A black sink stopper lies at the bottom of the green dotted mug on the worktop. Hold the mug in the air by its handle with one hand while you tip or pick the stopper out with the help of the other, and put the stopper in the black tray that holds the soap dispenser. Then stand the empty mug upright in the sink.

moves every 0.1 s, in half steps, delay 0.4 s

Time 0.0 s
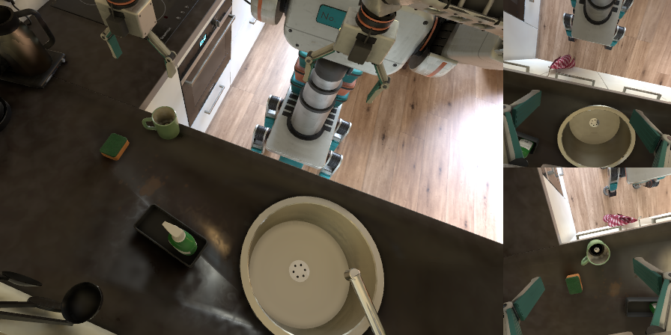C564 R442643391500600500593500464144e437608469 L562628366500600500594500465144e644577359

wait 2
R499500502
R497498505500498500500
R494496508
R490494510499496502500
R488494514499494502500
R487494515497492501500
R486492520497492501500e500494524
R483490525497490501500e501494527
R481490528497490501500e502492533
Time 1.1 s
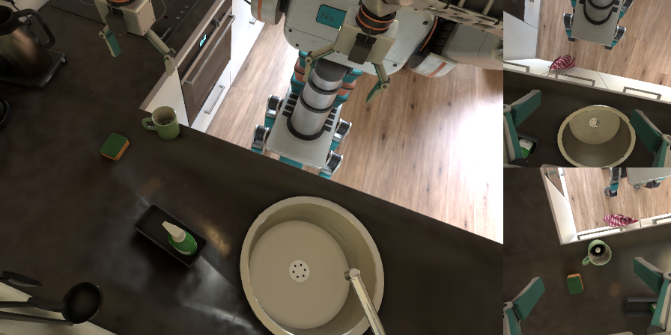C564 R441642392500600500594500466144e437608470 L561628366500600500593500465144e644577359

R478490531497488501500e502494533
R477490533497486501500e502496536
R476492535497484501500e501500537
R477492537496484499500e502500543
R477494540496482499500e501504544
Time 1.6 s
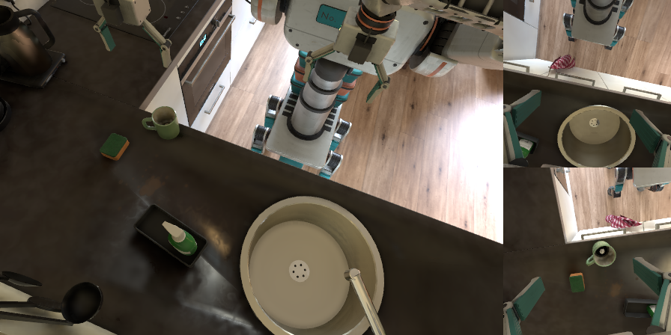C564 R437641397499600498596500472144e437608475 L562628366500600500593500465144e644577359

R477496540494480498500e501508547
R479500541495478497500e501512547
R480502542495476497500e501516547
R482504541493474495500e501518544
R484508540493472495500e501522547
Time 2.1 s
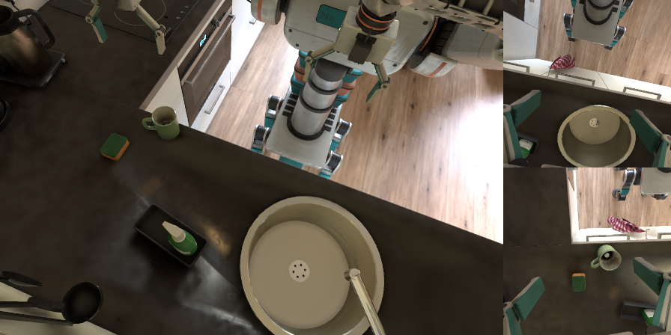C564 R433639404500600494599499483144e438608484 L561628366500600500594500465144e644577359

R487510540491470496500e501526544
R489514536489468495500e501530544
R493518532489466495500e500536539
R498522528487464494500e499538533
R502524521487462494500e500540532
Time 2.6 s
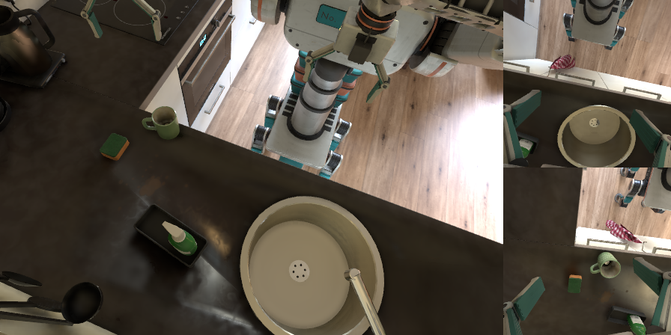C564 R429640413505599489600495503144e438612495 L561628366500600500594500465144e644577359

R507526515486458493500e499542526
R513526509483456493500e498544520
R518528503483454493500
R522528496482450495500
R525530488481448496500
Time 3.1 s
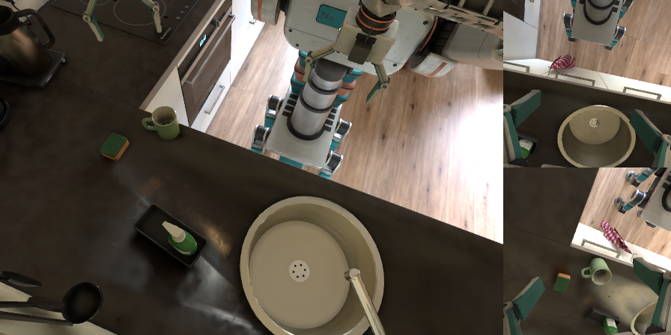C564 R428644419512598483596493526144e438619502 L561628366500600500594500465144e644577359

R527530482480446498500
R529530476480444498500e494546488 Le502500501
R531530473478442500500e494538481
R532532464477438501500e491538474
R535538456478432504500e489542466
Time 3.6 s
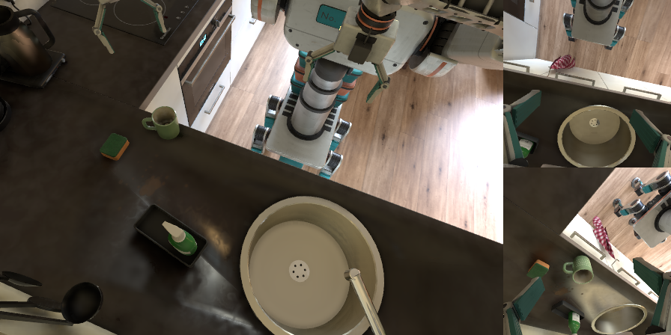C564 R432650418523594476581495558144e437629504 L561628366500600500594500465144e644577359

R530540453478432507500e490536462
R526540455482436509500e491530460
R525542454482438512500e491520460
R525540454483438515500e492516455
R526538452484436516500e493512454
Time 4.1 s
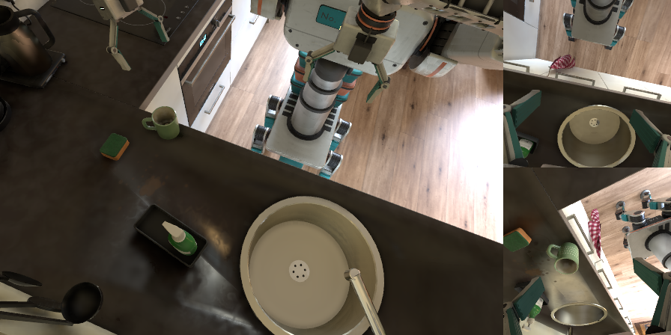C564 R438656412533591474551506586144e435638501 L561628366500600500593500465144e644577359

R526534452484436516500e493504454
R525532454484436516500e494498452
R523530455486438517500e495494455
R523526455488438518500e496490453
R523522460488440518500e496486456
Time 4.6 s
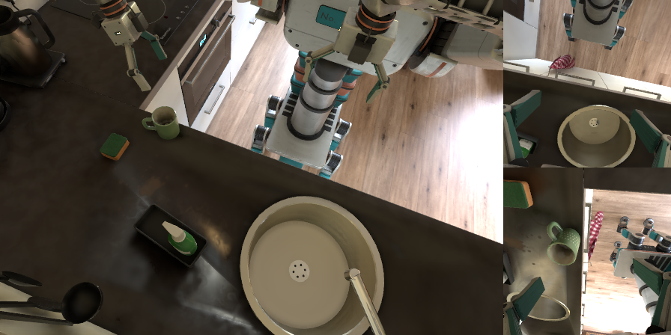C564 R443664403535591479507520598144e433643492 L561628366500600500594500465144e644577359

R521518463489440519500e497482454
R517516465489442519500e498478460
R516512467492444519500e500474458
R512510469492446519500e500472461
R508508474495448518500e501470467
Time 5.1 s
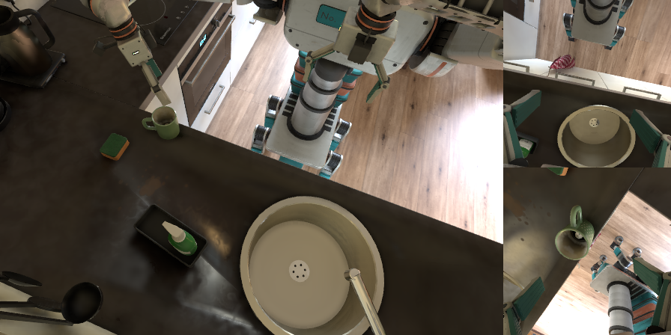C564 R448670394532594486462527589144e432642482 L561628366500600500593500465144e644577359

R506506477495452518500e502468470
R502504480496454519500e502466472
R500502483496456519500e503466475
R496500485497458518500e503466478
R495498487499462516500e504468481
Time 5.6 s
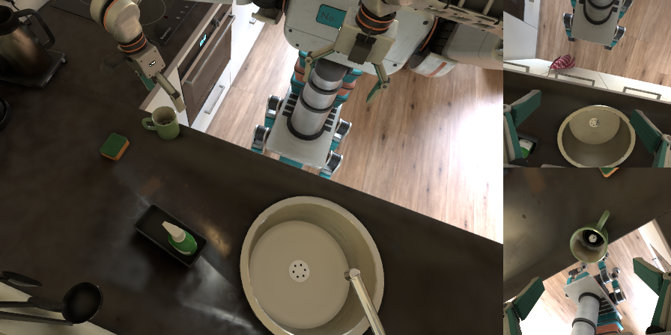C564 R451672388524597492428523565144e432637473 L561628366500600500594500465144e644577359

R492498490500466514500e504468483 Le500498500
R491498492501468516500e506470485
R490498493503470514500e506470485
R489496495501474513500e505472489
R491496496502476511500e505476493
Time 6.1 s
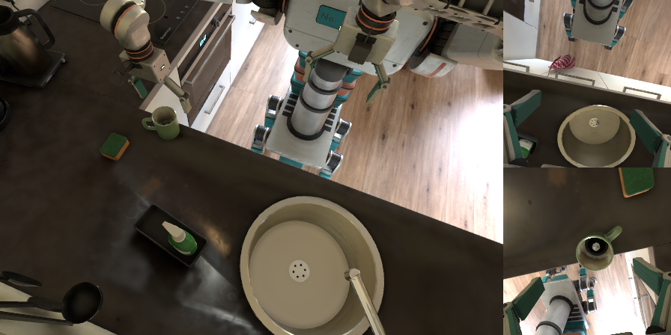C564 R450673384514599496409514540144e433630469 L561628366500600500593500465144e644577359

R491496499500480510500e505476493
R491496499502482508500
R492496497502486508500
R494496498501490506500
R496498499501492506500
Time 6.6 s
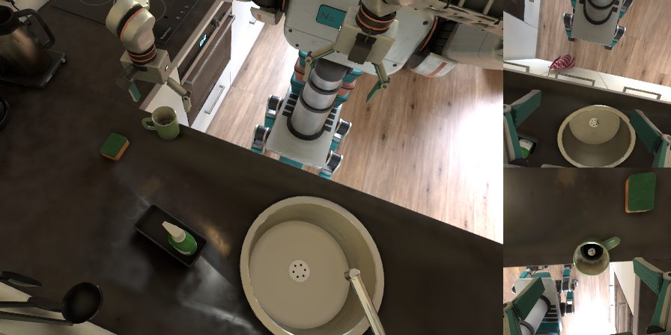C564 R448672383505600499402505521144e434624466 L561628366500600500593500465144e644577359

hold
hold
hold
R500500500500460500476
R500500500500420500500
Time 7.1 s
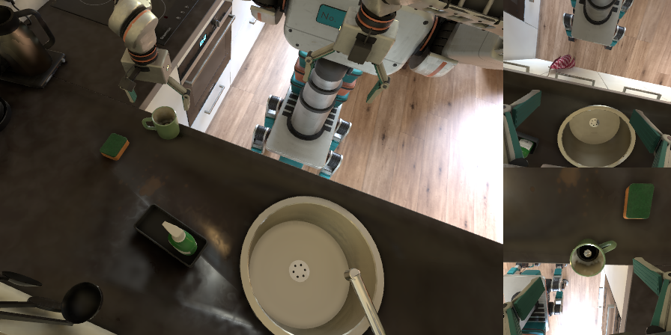C564 R447671383500600500401500512144e435621465 L561628366500600500594500465144e644577359

R500500500500388500500
R500500500500376500500
R500500500500374500500
R500500500500374500500
R500500500502374501500e504480501
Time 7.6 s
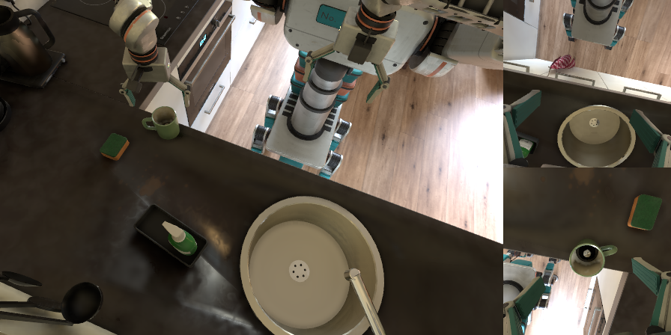C564 R447671383500600500402500478122e435620465 L561628366500600500593500465144e644577359

R500500500502374501500
R500500500502372501500
R500500500500380500500
R499500502500412500500
hold
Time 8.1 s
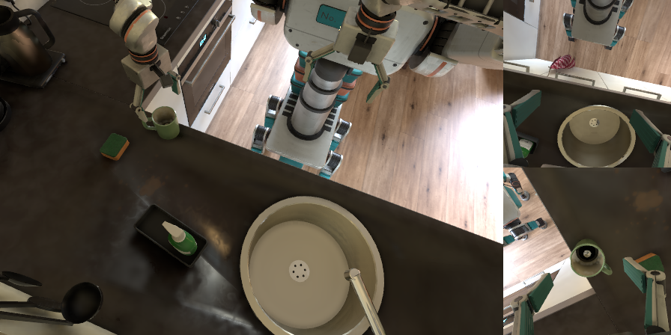C564 R447671383500600500448500415120e435618465 L561628366500600500594500465144e644577359

hold
R500500500
hold
hold
R500528500501500498485
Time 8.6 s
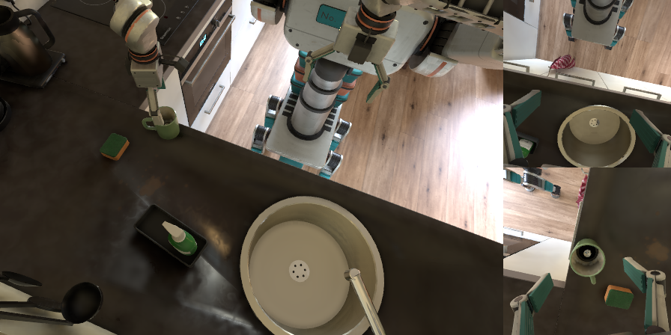C564 R447671383499600500510500400120e436616466 L561628366500600500594500465144e644577359

R500554500
R500576500
R498578499
R500574500
R500564500
R500544500
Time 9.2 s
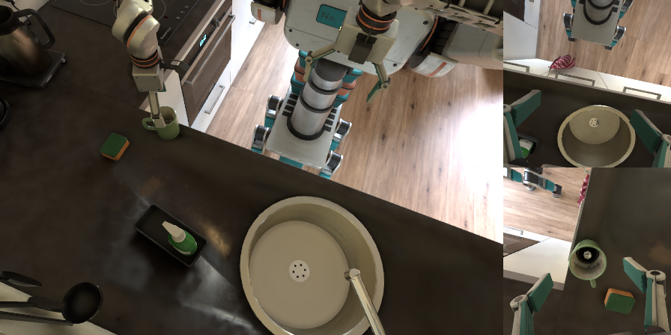C564 R447676383500600500511500401116e435617466 L562628366500600500594500465144e644577359

hold
hold
R500500500500500500460
R500500500500500500460
R500500500500500500460
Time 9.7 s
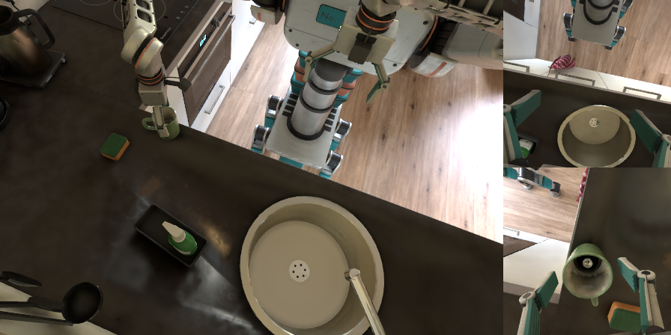C564 R447689383500600501510501401105e434623466 L561628366500600500593500465144e644577359

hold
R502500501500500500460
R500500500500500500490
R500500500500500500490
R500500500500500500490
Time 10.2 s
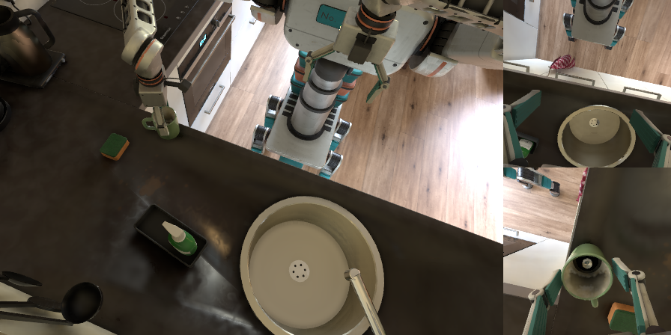C564 R447690383500600500510500401072e434623466 L561628366500600500594500465144e644577359

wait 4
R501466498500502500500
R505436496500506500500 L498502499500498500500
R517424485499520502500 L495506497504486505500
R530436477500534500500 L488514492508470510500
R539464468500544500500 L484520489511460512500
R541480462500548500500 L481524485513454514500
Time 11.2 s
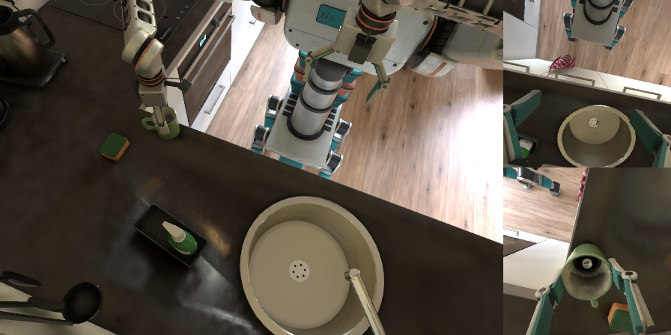C564 R447689383500600501510501401072e434623466 L561628366500600500593500465144e644577359

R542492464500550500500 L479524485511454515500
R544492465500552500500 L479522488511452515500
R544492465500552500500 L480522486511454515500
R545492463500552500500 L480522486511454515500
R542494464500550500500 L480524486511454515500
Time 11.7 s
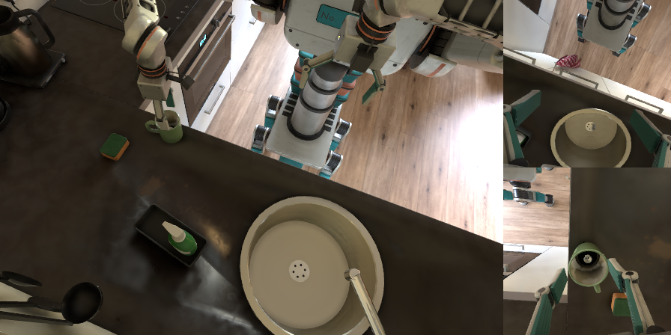C564 R452678378500600500488500401074e436618461 L559631365494600504598507483144e646581356

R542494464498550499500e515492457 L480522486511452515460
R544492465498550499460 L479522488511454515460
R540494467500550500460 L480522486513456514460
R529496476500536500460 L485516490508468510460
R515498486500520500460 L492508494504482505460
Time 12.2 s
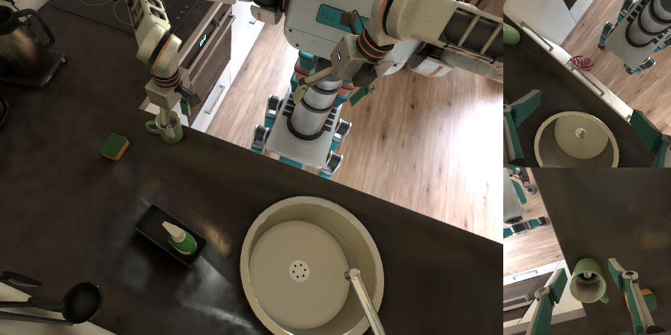C564 R462676370500600501450500413065e439617449 L555636362480598508596518520144e650589349

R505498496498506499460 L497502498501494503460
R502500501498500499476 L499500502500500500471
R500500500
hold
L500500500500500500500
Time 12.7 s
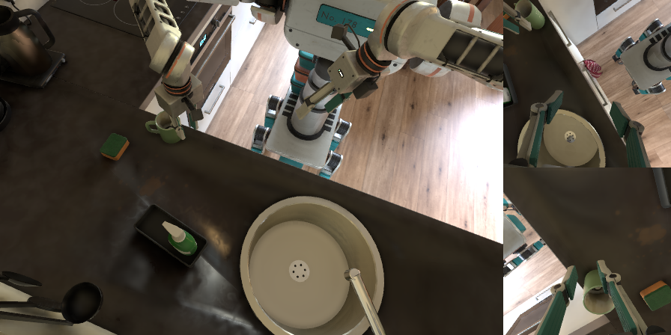C564 R468675365500600501430501429024e441616444 L552639360471595508587523543075e652593346

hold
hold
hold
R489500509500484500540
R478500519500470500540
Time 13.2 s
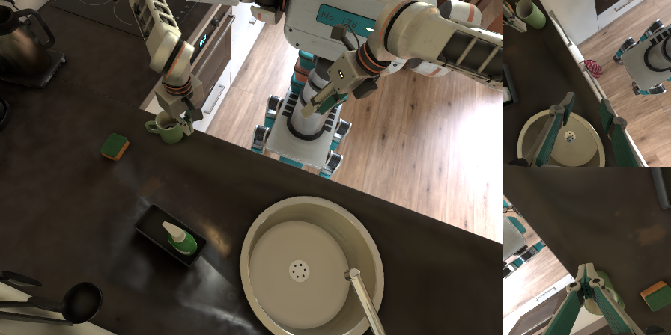C564 R468675365500600500430500429000e441617444 L551639360471595508587523543046e652594346

R467500526500458500540
R463500528500454500540
R463500528500452500540
R462500530500452500540
R462500530500452500540
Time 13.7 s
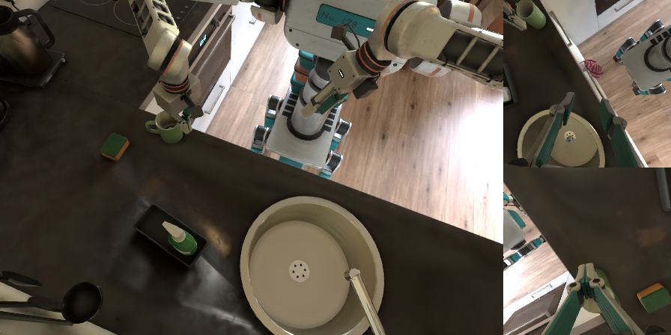C564 R466675366500600500437500423000e440616446 L551639360471595508587523543046e652594346

R462500530500452500540
R465502529500452500540
R463500528500452500540
R463500528502452501530
R463500528502454501500
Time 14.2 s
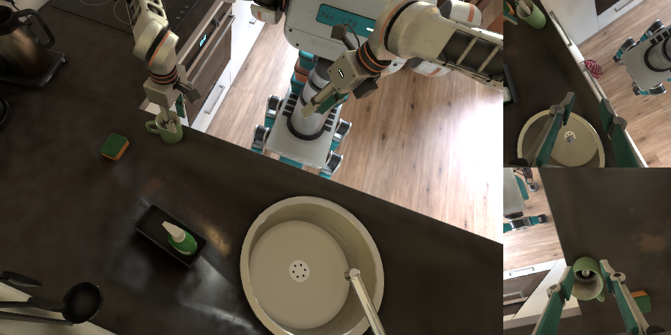C564 R458675372500600500466500406051e438616453 L551639360471595508587523543046e653594346

R475500519500466500500
R486500513500482500500
hold
hold
hold
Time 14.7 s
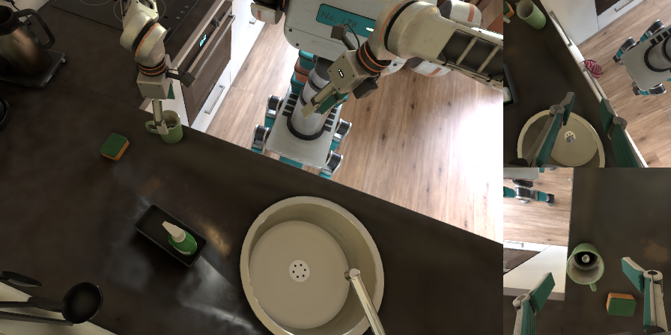C564 R450675378500600500501500400116e436616461 L551639360471595508587523543046e653594346

R500532500500500500489
R500562500
R500584500
R498578499
R500554500
hold
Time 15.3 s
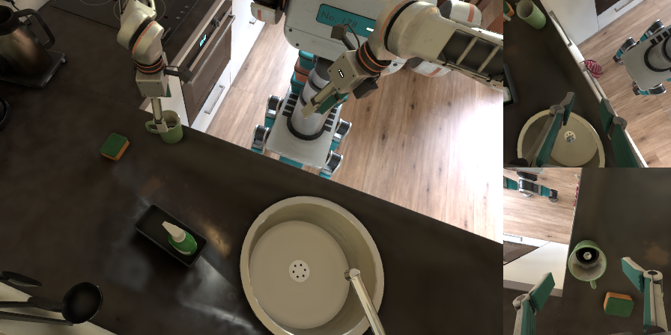C564 R450676379500600500504500400116e436617462 L551639360471595508587523543046e652594346

hold
R500502500499500502460
R500500500500500500460
R500500500500500500460
R500500500500500500460
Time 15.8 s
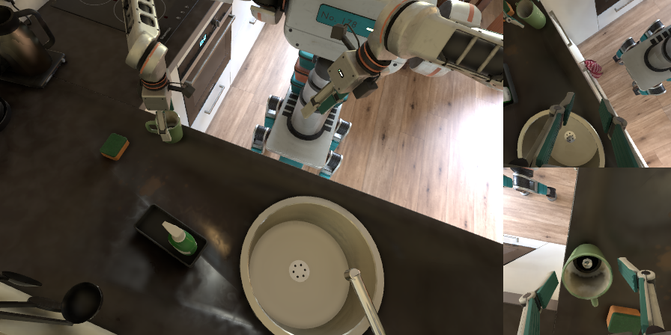C564 R450689379500600500504500400105e435622462 L551639360471595508587523543046e652594346

R500500500500500500490
R500500500500500500490
R500500500500500500490
hold
hold
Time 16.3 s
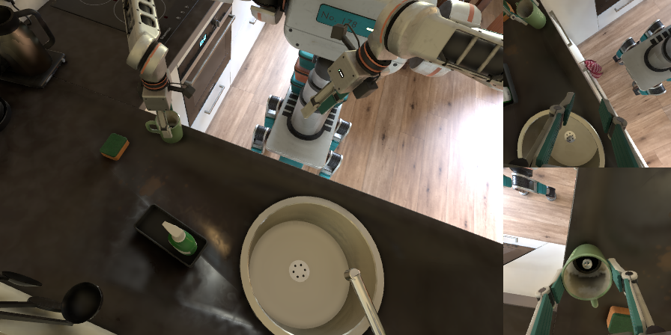C564 R450690379500600500504500400072e435623462 L551639360471595508587523543046e652594346

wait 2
R501468498500502500500
R505438496500506500500
R517424485500518500500
R533436477500532500500
R543460466502542501500
R546478461500548500500
R548486462500548500500
R549490464500550500500
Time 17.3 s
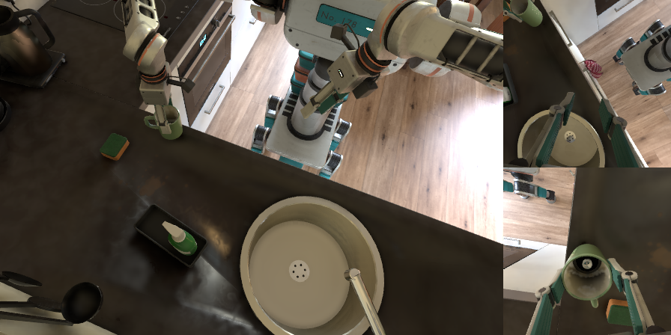C564 R452680377500600500496500400072e436619460 L552639360471595508587523543046e652594346

R549490464500550500500
R548490462500550500500 L500502500502498501500
R548490462499550502500 L495506497504486505500
R548490462499548502500 L490512493506470509500
R548490462497548501500 L488518489508458513500
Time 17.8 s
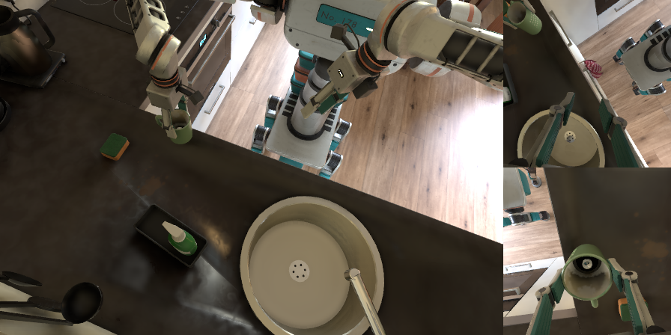C564 R461677371500600501466501406072e438617452 L551639360471595508587523543046e652594346

R548490462498548499500 L486520488510454514500
R549492464498550499500 L485522487510452514500
R549492464500550500500 L485520487510452514500
R548492462500550500500 L485520487509452516500
R549492461500550500500 L486520488509452516500
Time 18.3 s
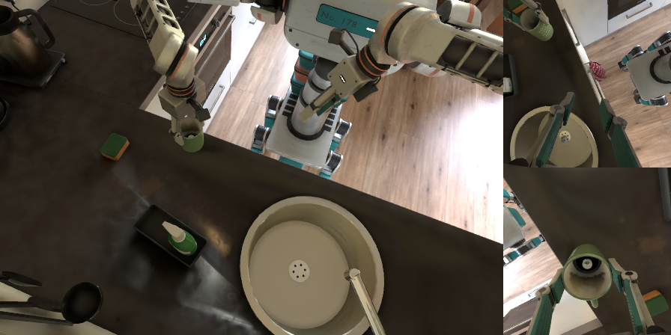C564 R471675362500600500433500426072e442617441 L550642358465593505576525560046e655597344

R551494462500550500500 L486520488509452516500
R549494464500550500500 L485520487509452516500
R548494462500548500500 L485520487509452516500
R548494462500548500500 L485520487510452514500
R548494462500548500500 L485520487511452515500
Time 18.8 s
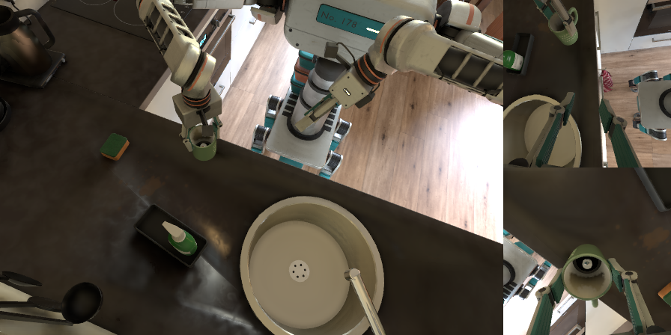C564 R480674355500600500413500451072e446617433 L547645356455590498551527581046e658600343

R548494462497550501500 L485520487511452515500
R548494462497550501500 L487520486509452516500
R549496464499550502500 L487522486509452516500
R549496464500550500500 L487522486509452516500
R549498464500550500500 L487522486510452514500
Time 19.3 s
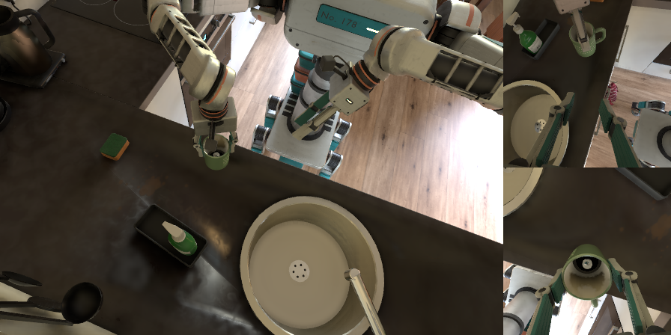C564 R490673348500600501401500484072e453617423 L544649353449585488518524595046e659604341

R548498462500548500500 L486520488510452514500
R548498462500548500500 L485518490509452516500
R548496462498548499500 L485520487509452516500
R549498464498550499500 L487520486509452516500
R549498464498550499500 L487522486510452514500
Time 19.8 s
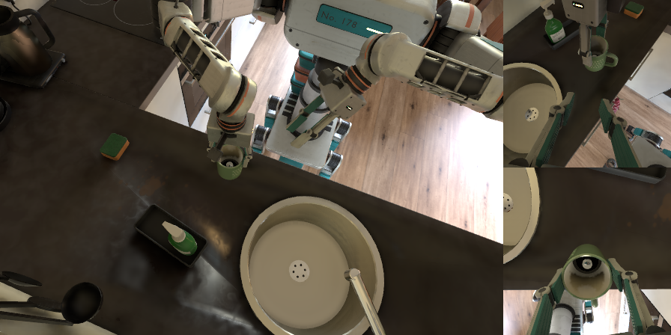C564 R501673339500600500403500523072e462618413 L541654350446580475480517596046e656606340

R548498462500550500500 L487520486510452514500
R548496462500550500500 L487520486510452514500
R545496466500546500500 L487520486507454515500
R534498475499534502500 L491514492505466511500
hold
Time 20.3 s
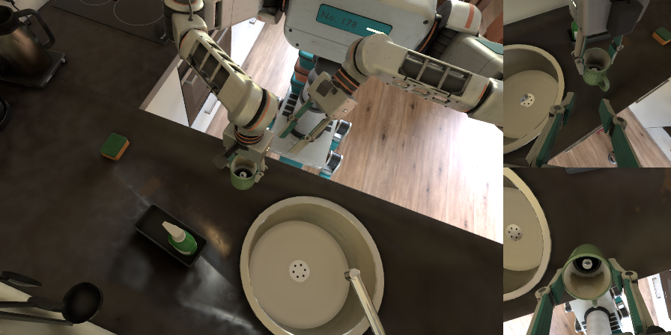C564 R510673332500600500414500552072e469619407 L538658348448577463450508586046e651607340

hold
hold
hold
hold
L486520488500500500491
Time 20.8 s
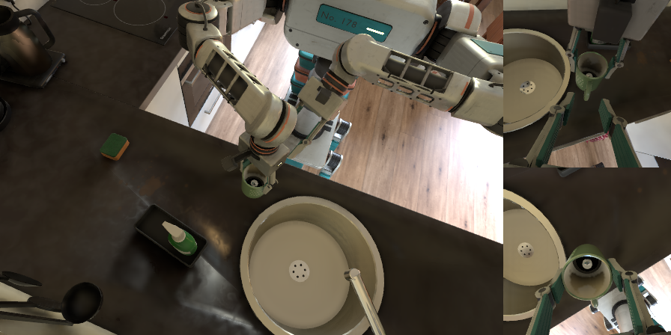C564 R517673327500600500430500572072e478620400 L536661346453575454430500572046e644608341

R500498500501500498500 L475540476
R500498500 L467558467
L465560466
L467554470
L472546473
L481532482
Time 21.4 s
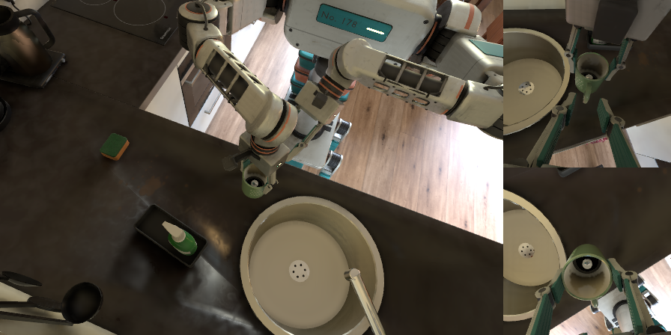C564 R517673327500600500430500572072e478620400 L534664343453575454430500571037e643610341

hold
hold
L500500500500500500463
hold
hold
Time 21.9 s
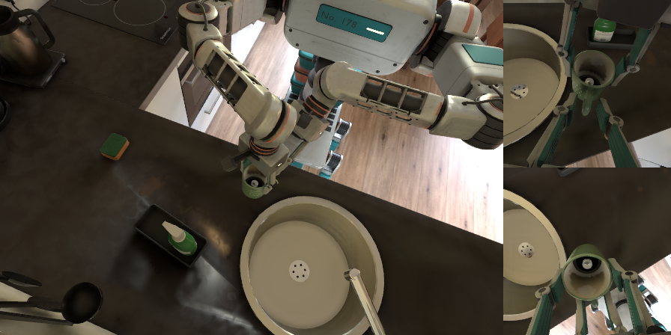C564 R517673327500600500430500572072e478620400 L528674338453576454430500571037e638617339

hold
hold
hold
hold
hold
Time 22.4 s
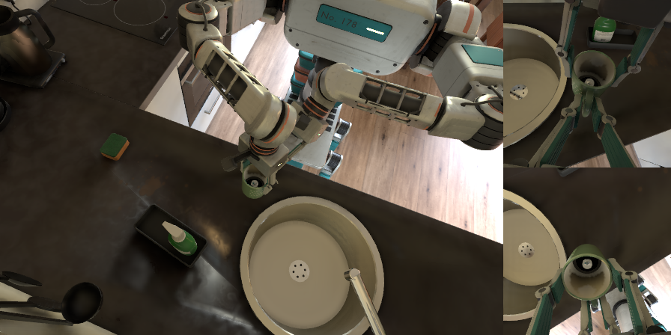C564 R517673327500600500430500572072e478620400 L528675338453576454430500571010e638618339

R499500502500500500518
hold
hold
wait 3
R500486500
R500464500
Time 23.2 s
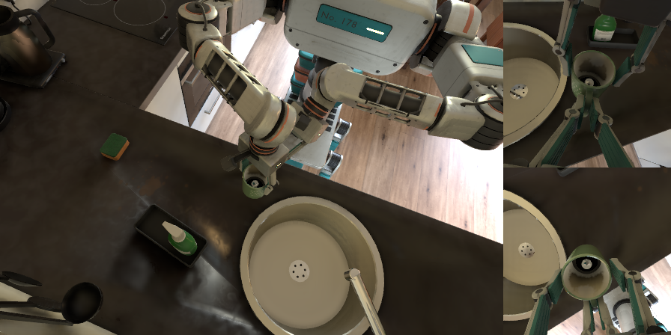C564 R517673327501600500431500572091e477620400 L528675337454576455430500571010e638618339

R501442498
R502430501
R502438501
R502460501
R500482500
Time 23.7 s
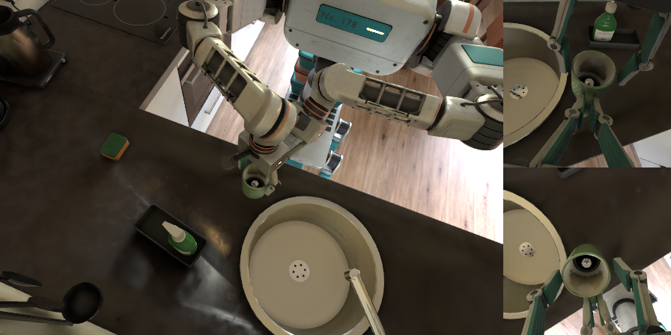C564 R517670327500600500430500572091e478619401 L528675337454576454430500571010e638618339

hold
hold
hold
R500500500500500500460
R500500500500500500460
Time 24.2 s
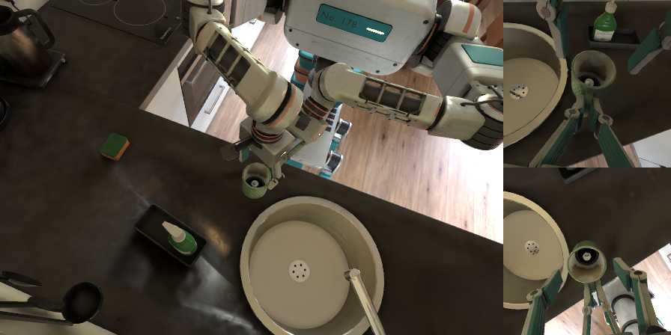C564 R517661327500600500430500572091e480612401 L528675338454576454430500571010e638618339

R500500500500500500460
R500500500500500500460
R500500500500500500467
hold
hold
hold
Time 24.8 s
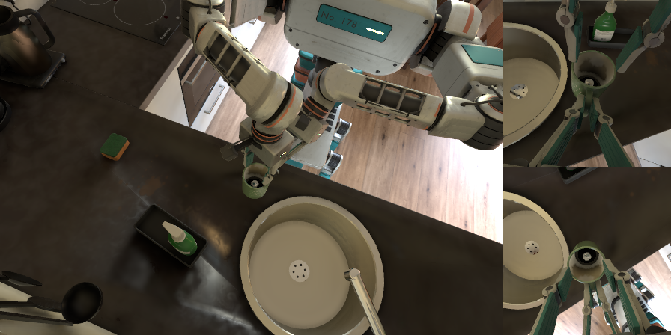C564 R517660327500600500430500572050e480612401 L528675338454576454430500571010e638618339

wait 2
R500526500
R500554500
R500582500
R500590500
R502584501
R502570501
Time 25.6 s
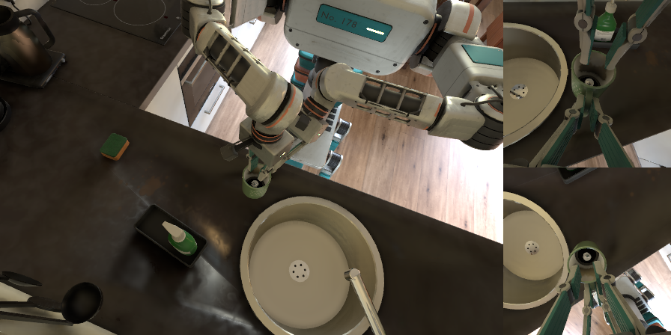C564 R517662327500600500430500572024e480614401 L528675338454576454430500571010e638618339

R502544501
R500524500
R500508500
hold
hold
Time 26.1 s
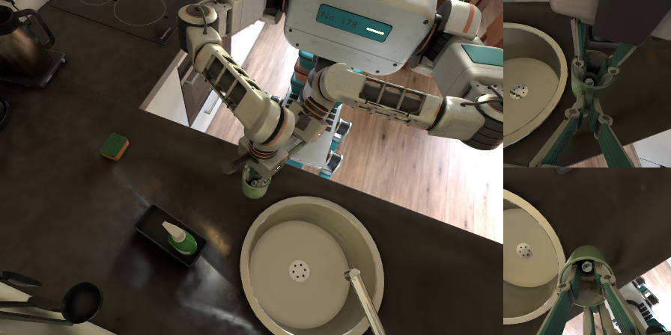C564 R517677327500600500430500572024e477623400 L528675338454576455430500571010e638618339

R500500500499500502490
R500500500499500502490
R500500500500500500490
R500498500500500500479
hold
hold
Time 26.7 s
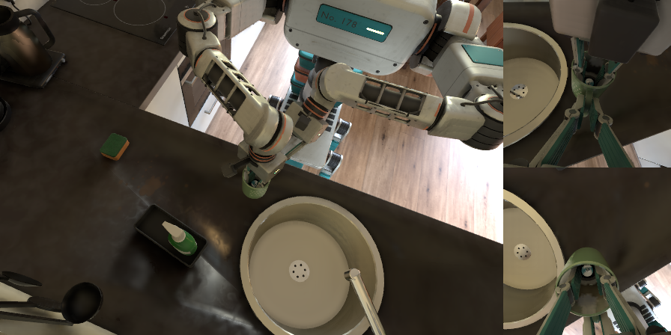C564 R517680327500600500431500572024e477624400 L528675337454576455430500571010e638618339

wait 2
R500470500
R500438500
R500404500
R497392501
R481394499499494502500
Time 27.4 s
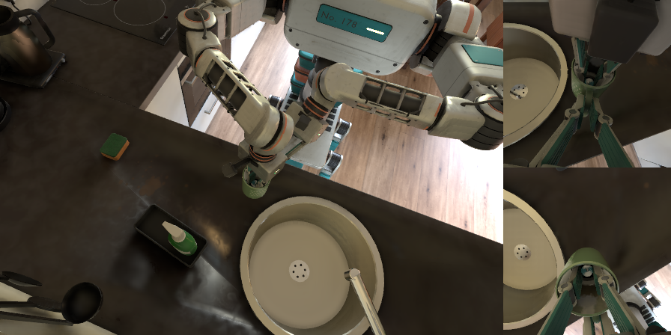C564 R517680327500600500430500572019e477624400 L528675338454576454430500571010e638618339

R459410496496486502500
R422452493495476504500
R393496489492466504500
R374530486491460506500
R364544482491458506500e441534530 L502500494
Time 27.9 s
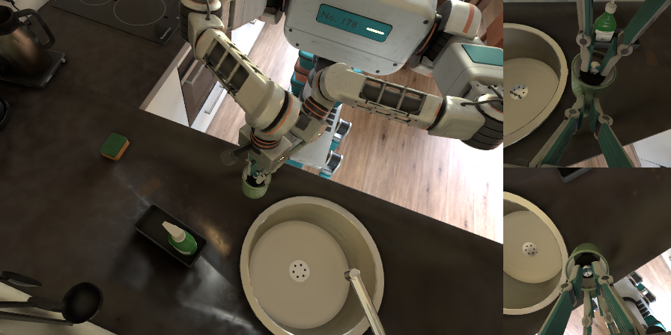C564 R516664327500600500430500571019e479613401 L528675338454576454430500571010e638618339

R365546477490458508500 L520504470
R367546471490456508500 L542508439499498502500
R371544462489456509500 L559512414499496502500
R374546454489454509500 L566514405
R375544445488454511500 L565512402500496500500
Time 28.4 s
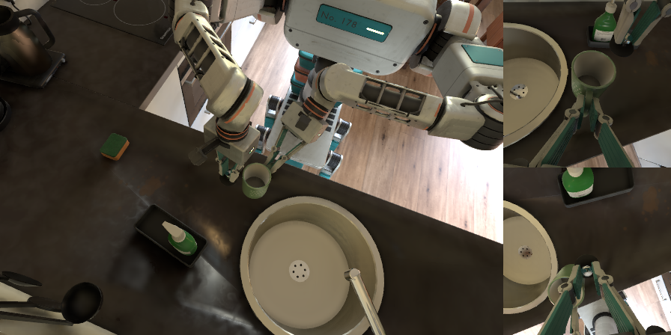C564 R496661324498600494416501554019e472612407 L528675337454576454430500571010e638618339

R378544440489456512500 L563512405500496500500
R392538442489460512500 L559512414500494500500
R408532446490464510500 L552510424e553512498
R421526453490468510500 L547510433497496501500e544510499
R443518466493478507500 L549510429497496501500e546512500
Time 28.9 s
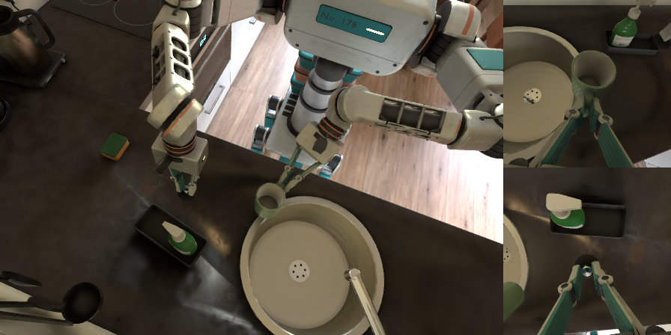C564 R470671316496599487403499525019e467619408 L538677322454576454429500570010e651622336

R468510480495488507500 L556512419e555514501
L562512409499496502500
R499500497 L566512405499496502500
L565512402499494502500
L564512403
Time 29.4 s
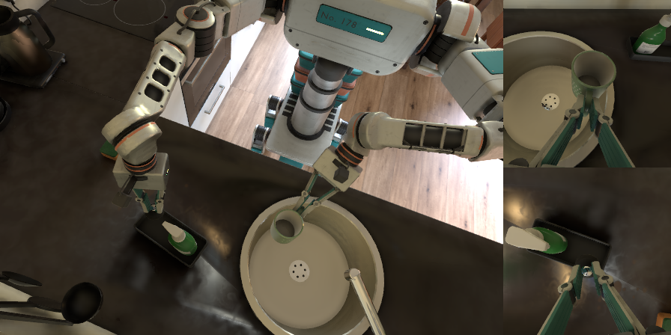C564 R450677306494598480400494500019e476624400 L549680306456576452427500568010e662625336

L550510428
L531504458
L513500485497498501500
hold
hold
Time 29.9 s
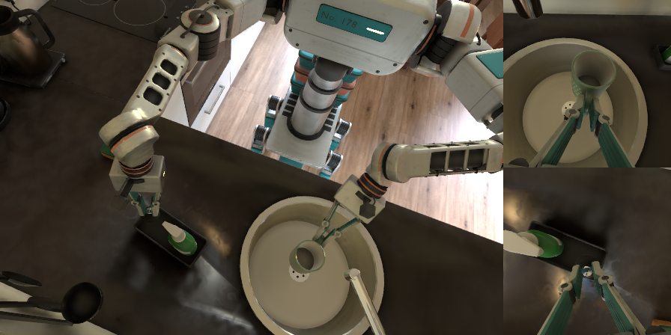C564 R449678305493597478400492498019e478624399 L562683287457576452425499566010e673629336

hold
L499498502500500500500
R500502500
R499526497
R499558494
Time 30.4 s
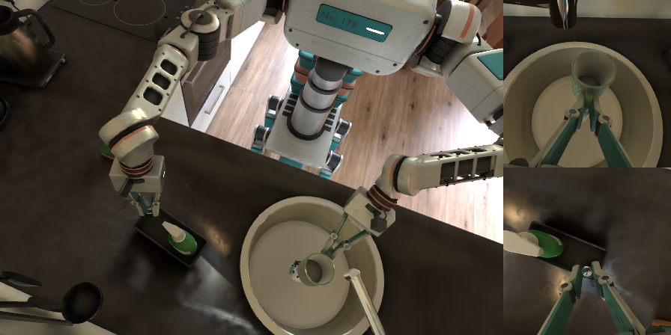C564 R449678305493597479400492499019e478624399 L566684282457576450424500565010e675630337

R497576493
R497576493
R498564496
R500556500
R500540500
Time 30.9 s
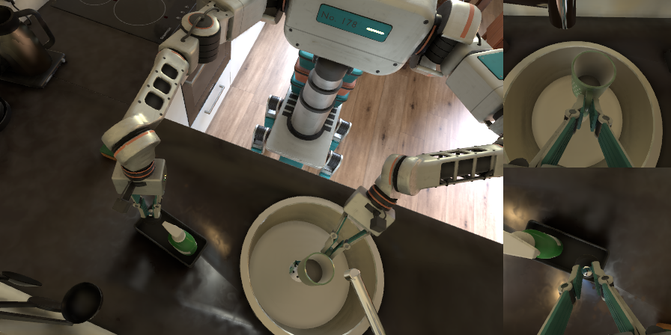C564 R449683305493597479400493499019e478626399 L566684282457576451424500565010e675630337

R499524502500500500515
hold
R500500500
hold
hold
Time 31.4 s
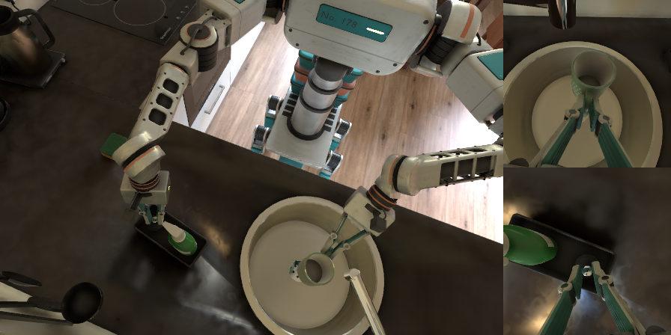C564 R449695304493597479400492499019e477633399 L566684282457576451424500565010e675630337

hold
hold
R501472503 L495534494
R502442504 L489570488
R503412507 L485602483
R509402511501502498500 L484608481
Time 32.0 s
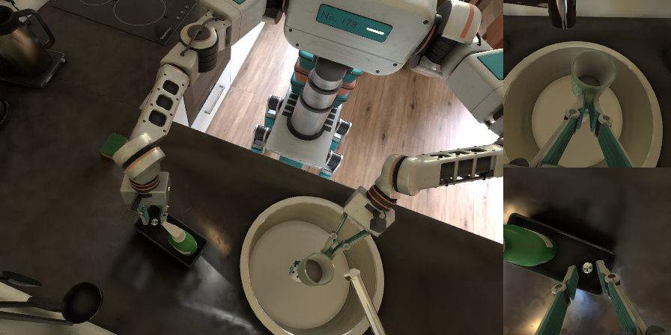C564 R449696304493597479400493499034e477634399 L566684282457576451424500565010e675630337

R531410522502512497500 L484610481e475558497
R552428534505520493500 L483610483
R549458531505520493500 L487608484
R530478520 L489608488
L494604491
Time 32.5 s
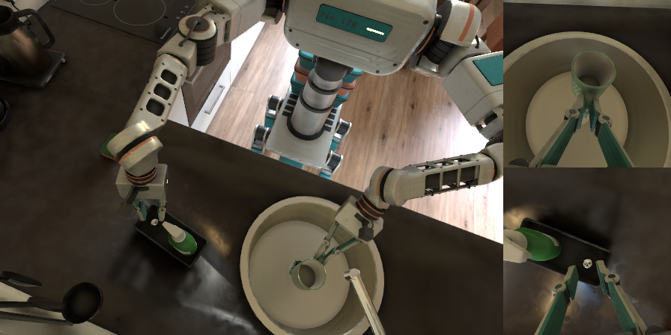C564 R450685305493597478400492499034e476628400 L564697279457576451424500565010e672638336

L495596497
L498578499
L501556503
R502500501 L502532501
hold
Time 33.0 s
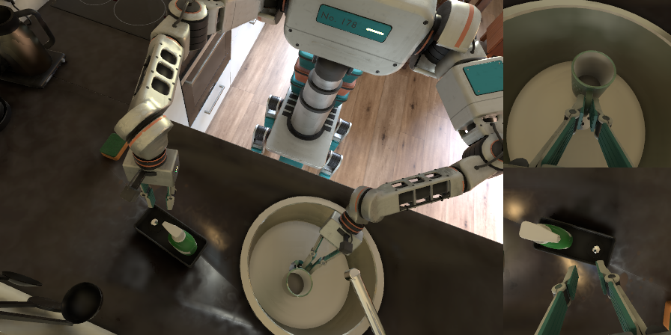C564 R457675309494598481401495509034e470622405 L561719276457576451424500565010e666650336

L500504500
hold
hold
L500500500500500500532
hold
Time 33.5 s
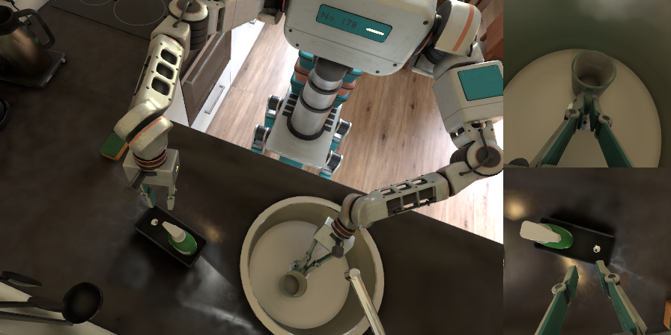C564 R457675309494598481400496509034e471622405 L561731276457576451424500565010e664657337

hold
hold
hold
hold
L502484504
L507456507
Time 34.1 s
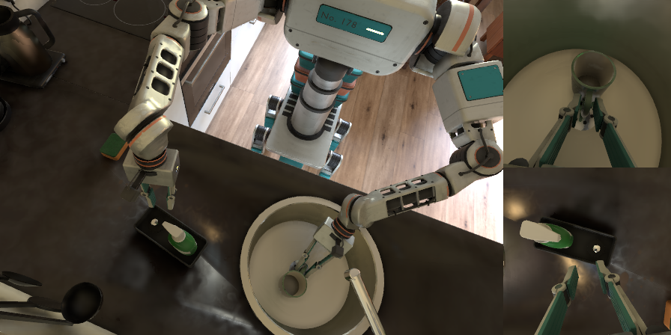C564 R457675309494598481400496509034e471622405 L561731276457576451424500565036e664657337

L511420512e526448494
L513392516e532430493
L516372519
L516364519
L516358519
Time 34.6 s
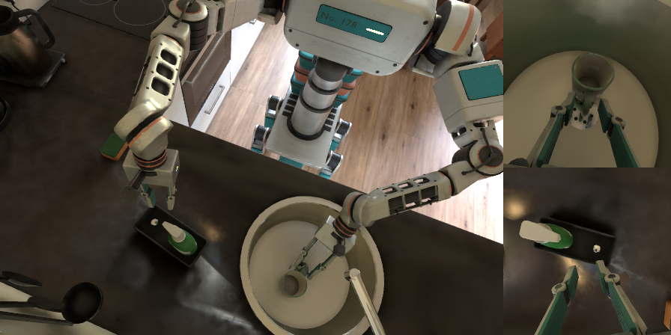C564 R457675309494598481400496509034e471622405 L561727277457575450424500565042e665656337

L515356517
L513380516
L508422510
hold
hold
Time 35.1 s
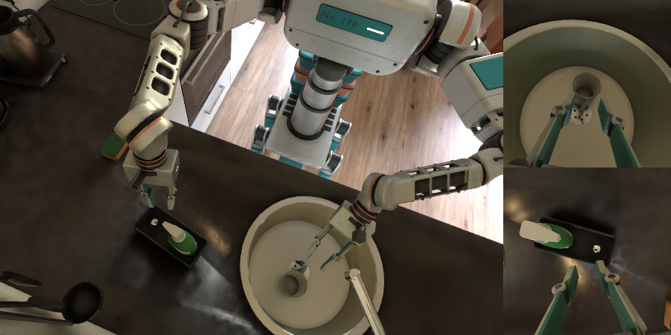C564 R457675309494598481400496509034e471622405 L564701280457575450424500565042e672642336

hold
hold
hold
hold
hold
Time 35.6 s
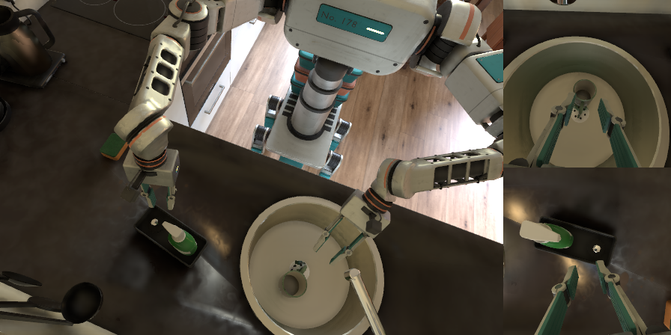C564 R457675309494598481400496509034e471622405 L566688282457576451424500565042e675633336

hold
hold
hold
hold
hold
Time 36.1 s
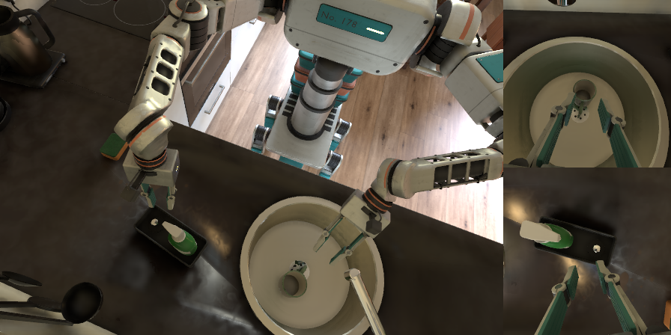C564 R457675309494598481400496509034e471622405 L565688282457576451424500565042e675633336

hold
hold
hold
hold
hold
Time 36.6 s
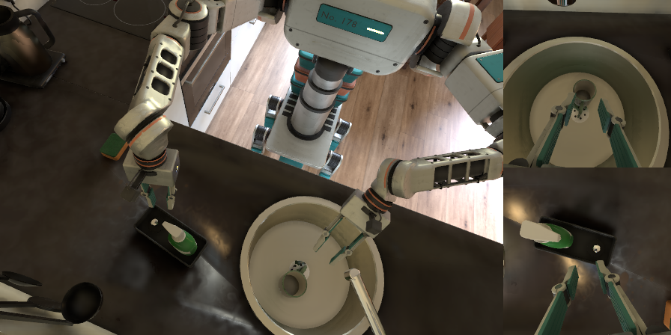C564 R457675309494598481400496509034e471622405 L566688282457576451424500565042e675633336

done
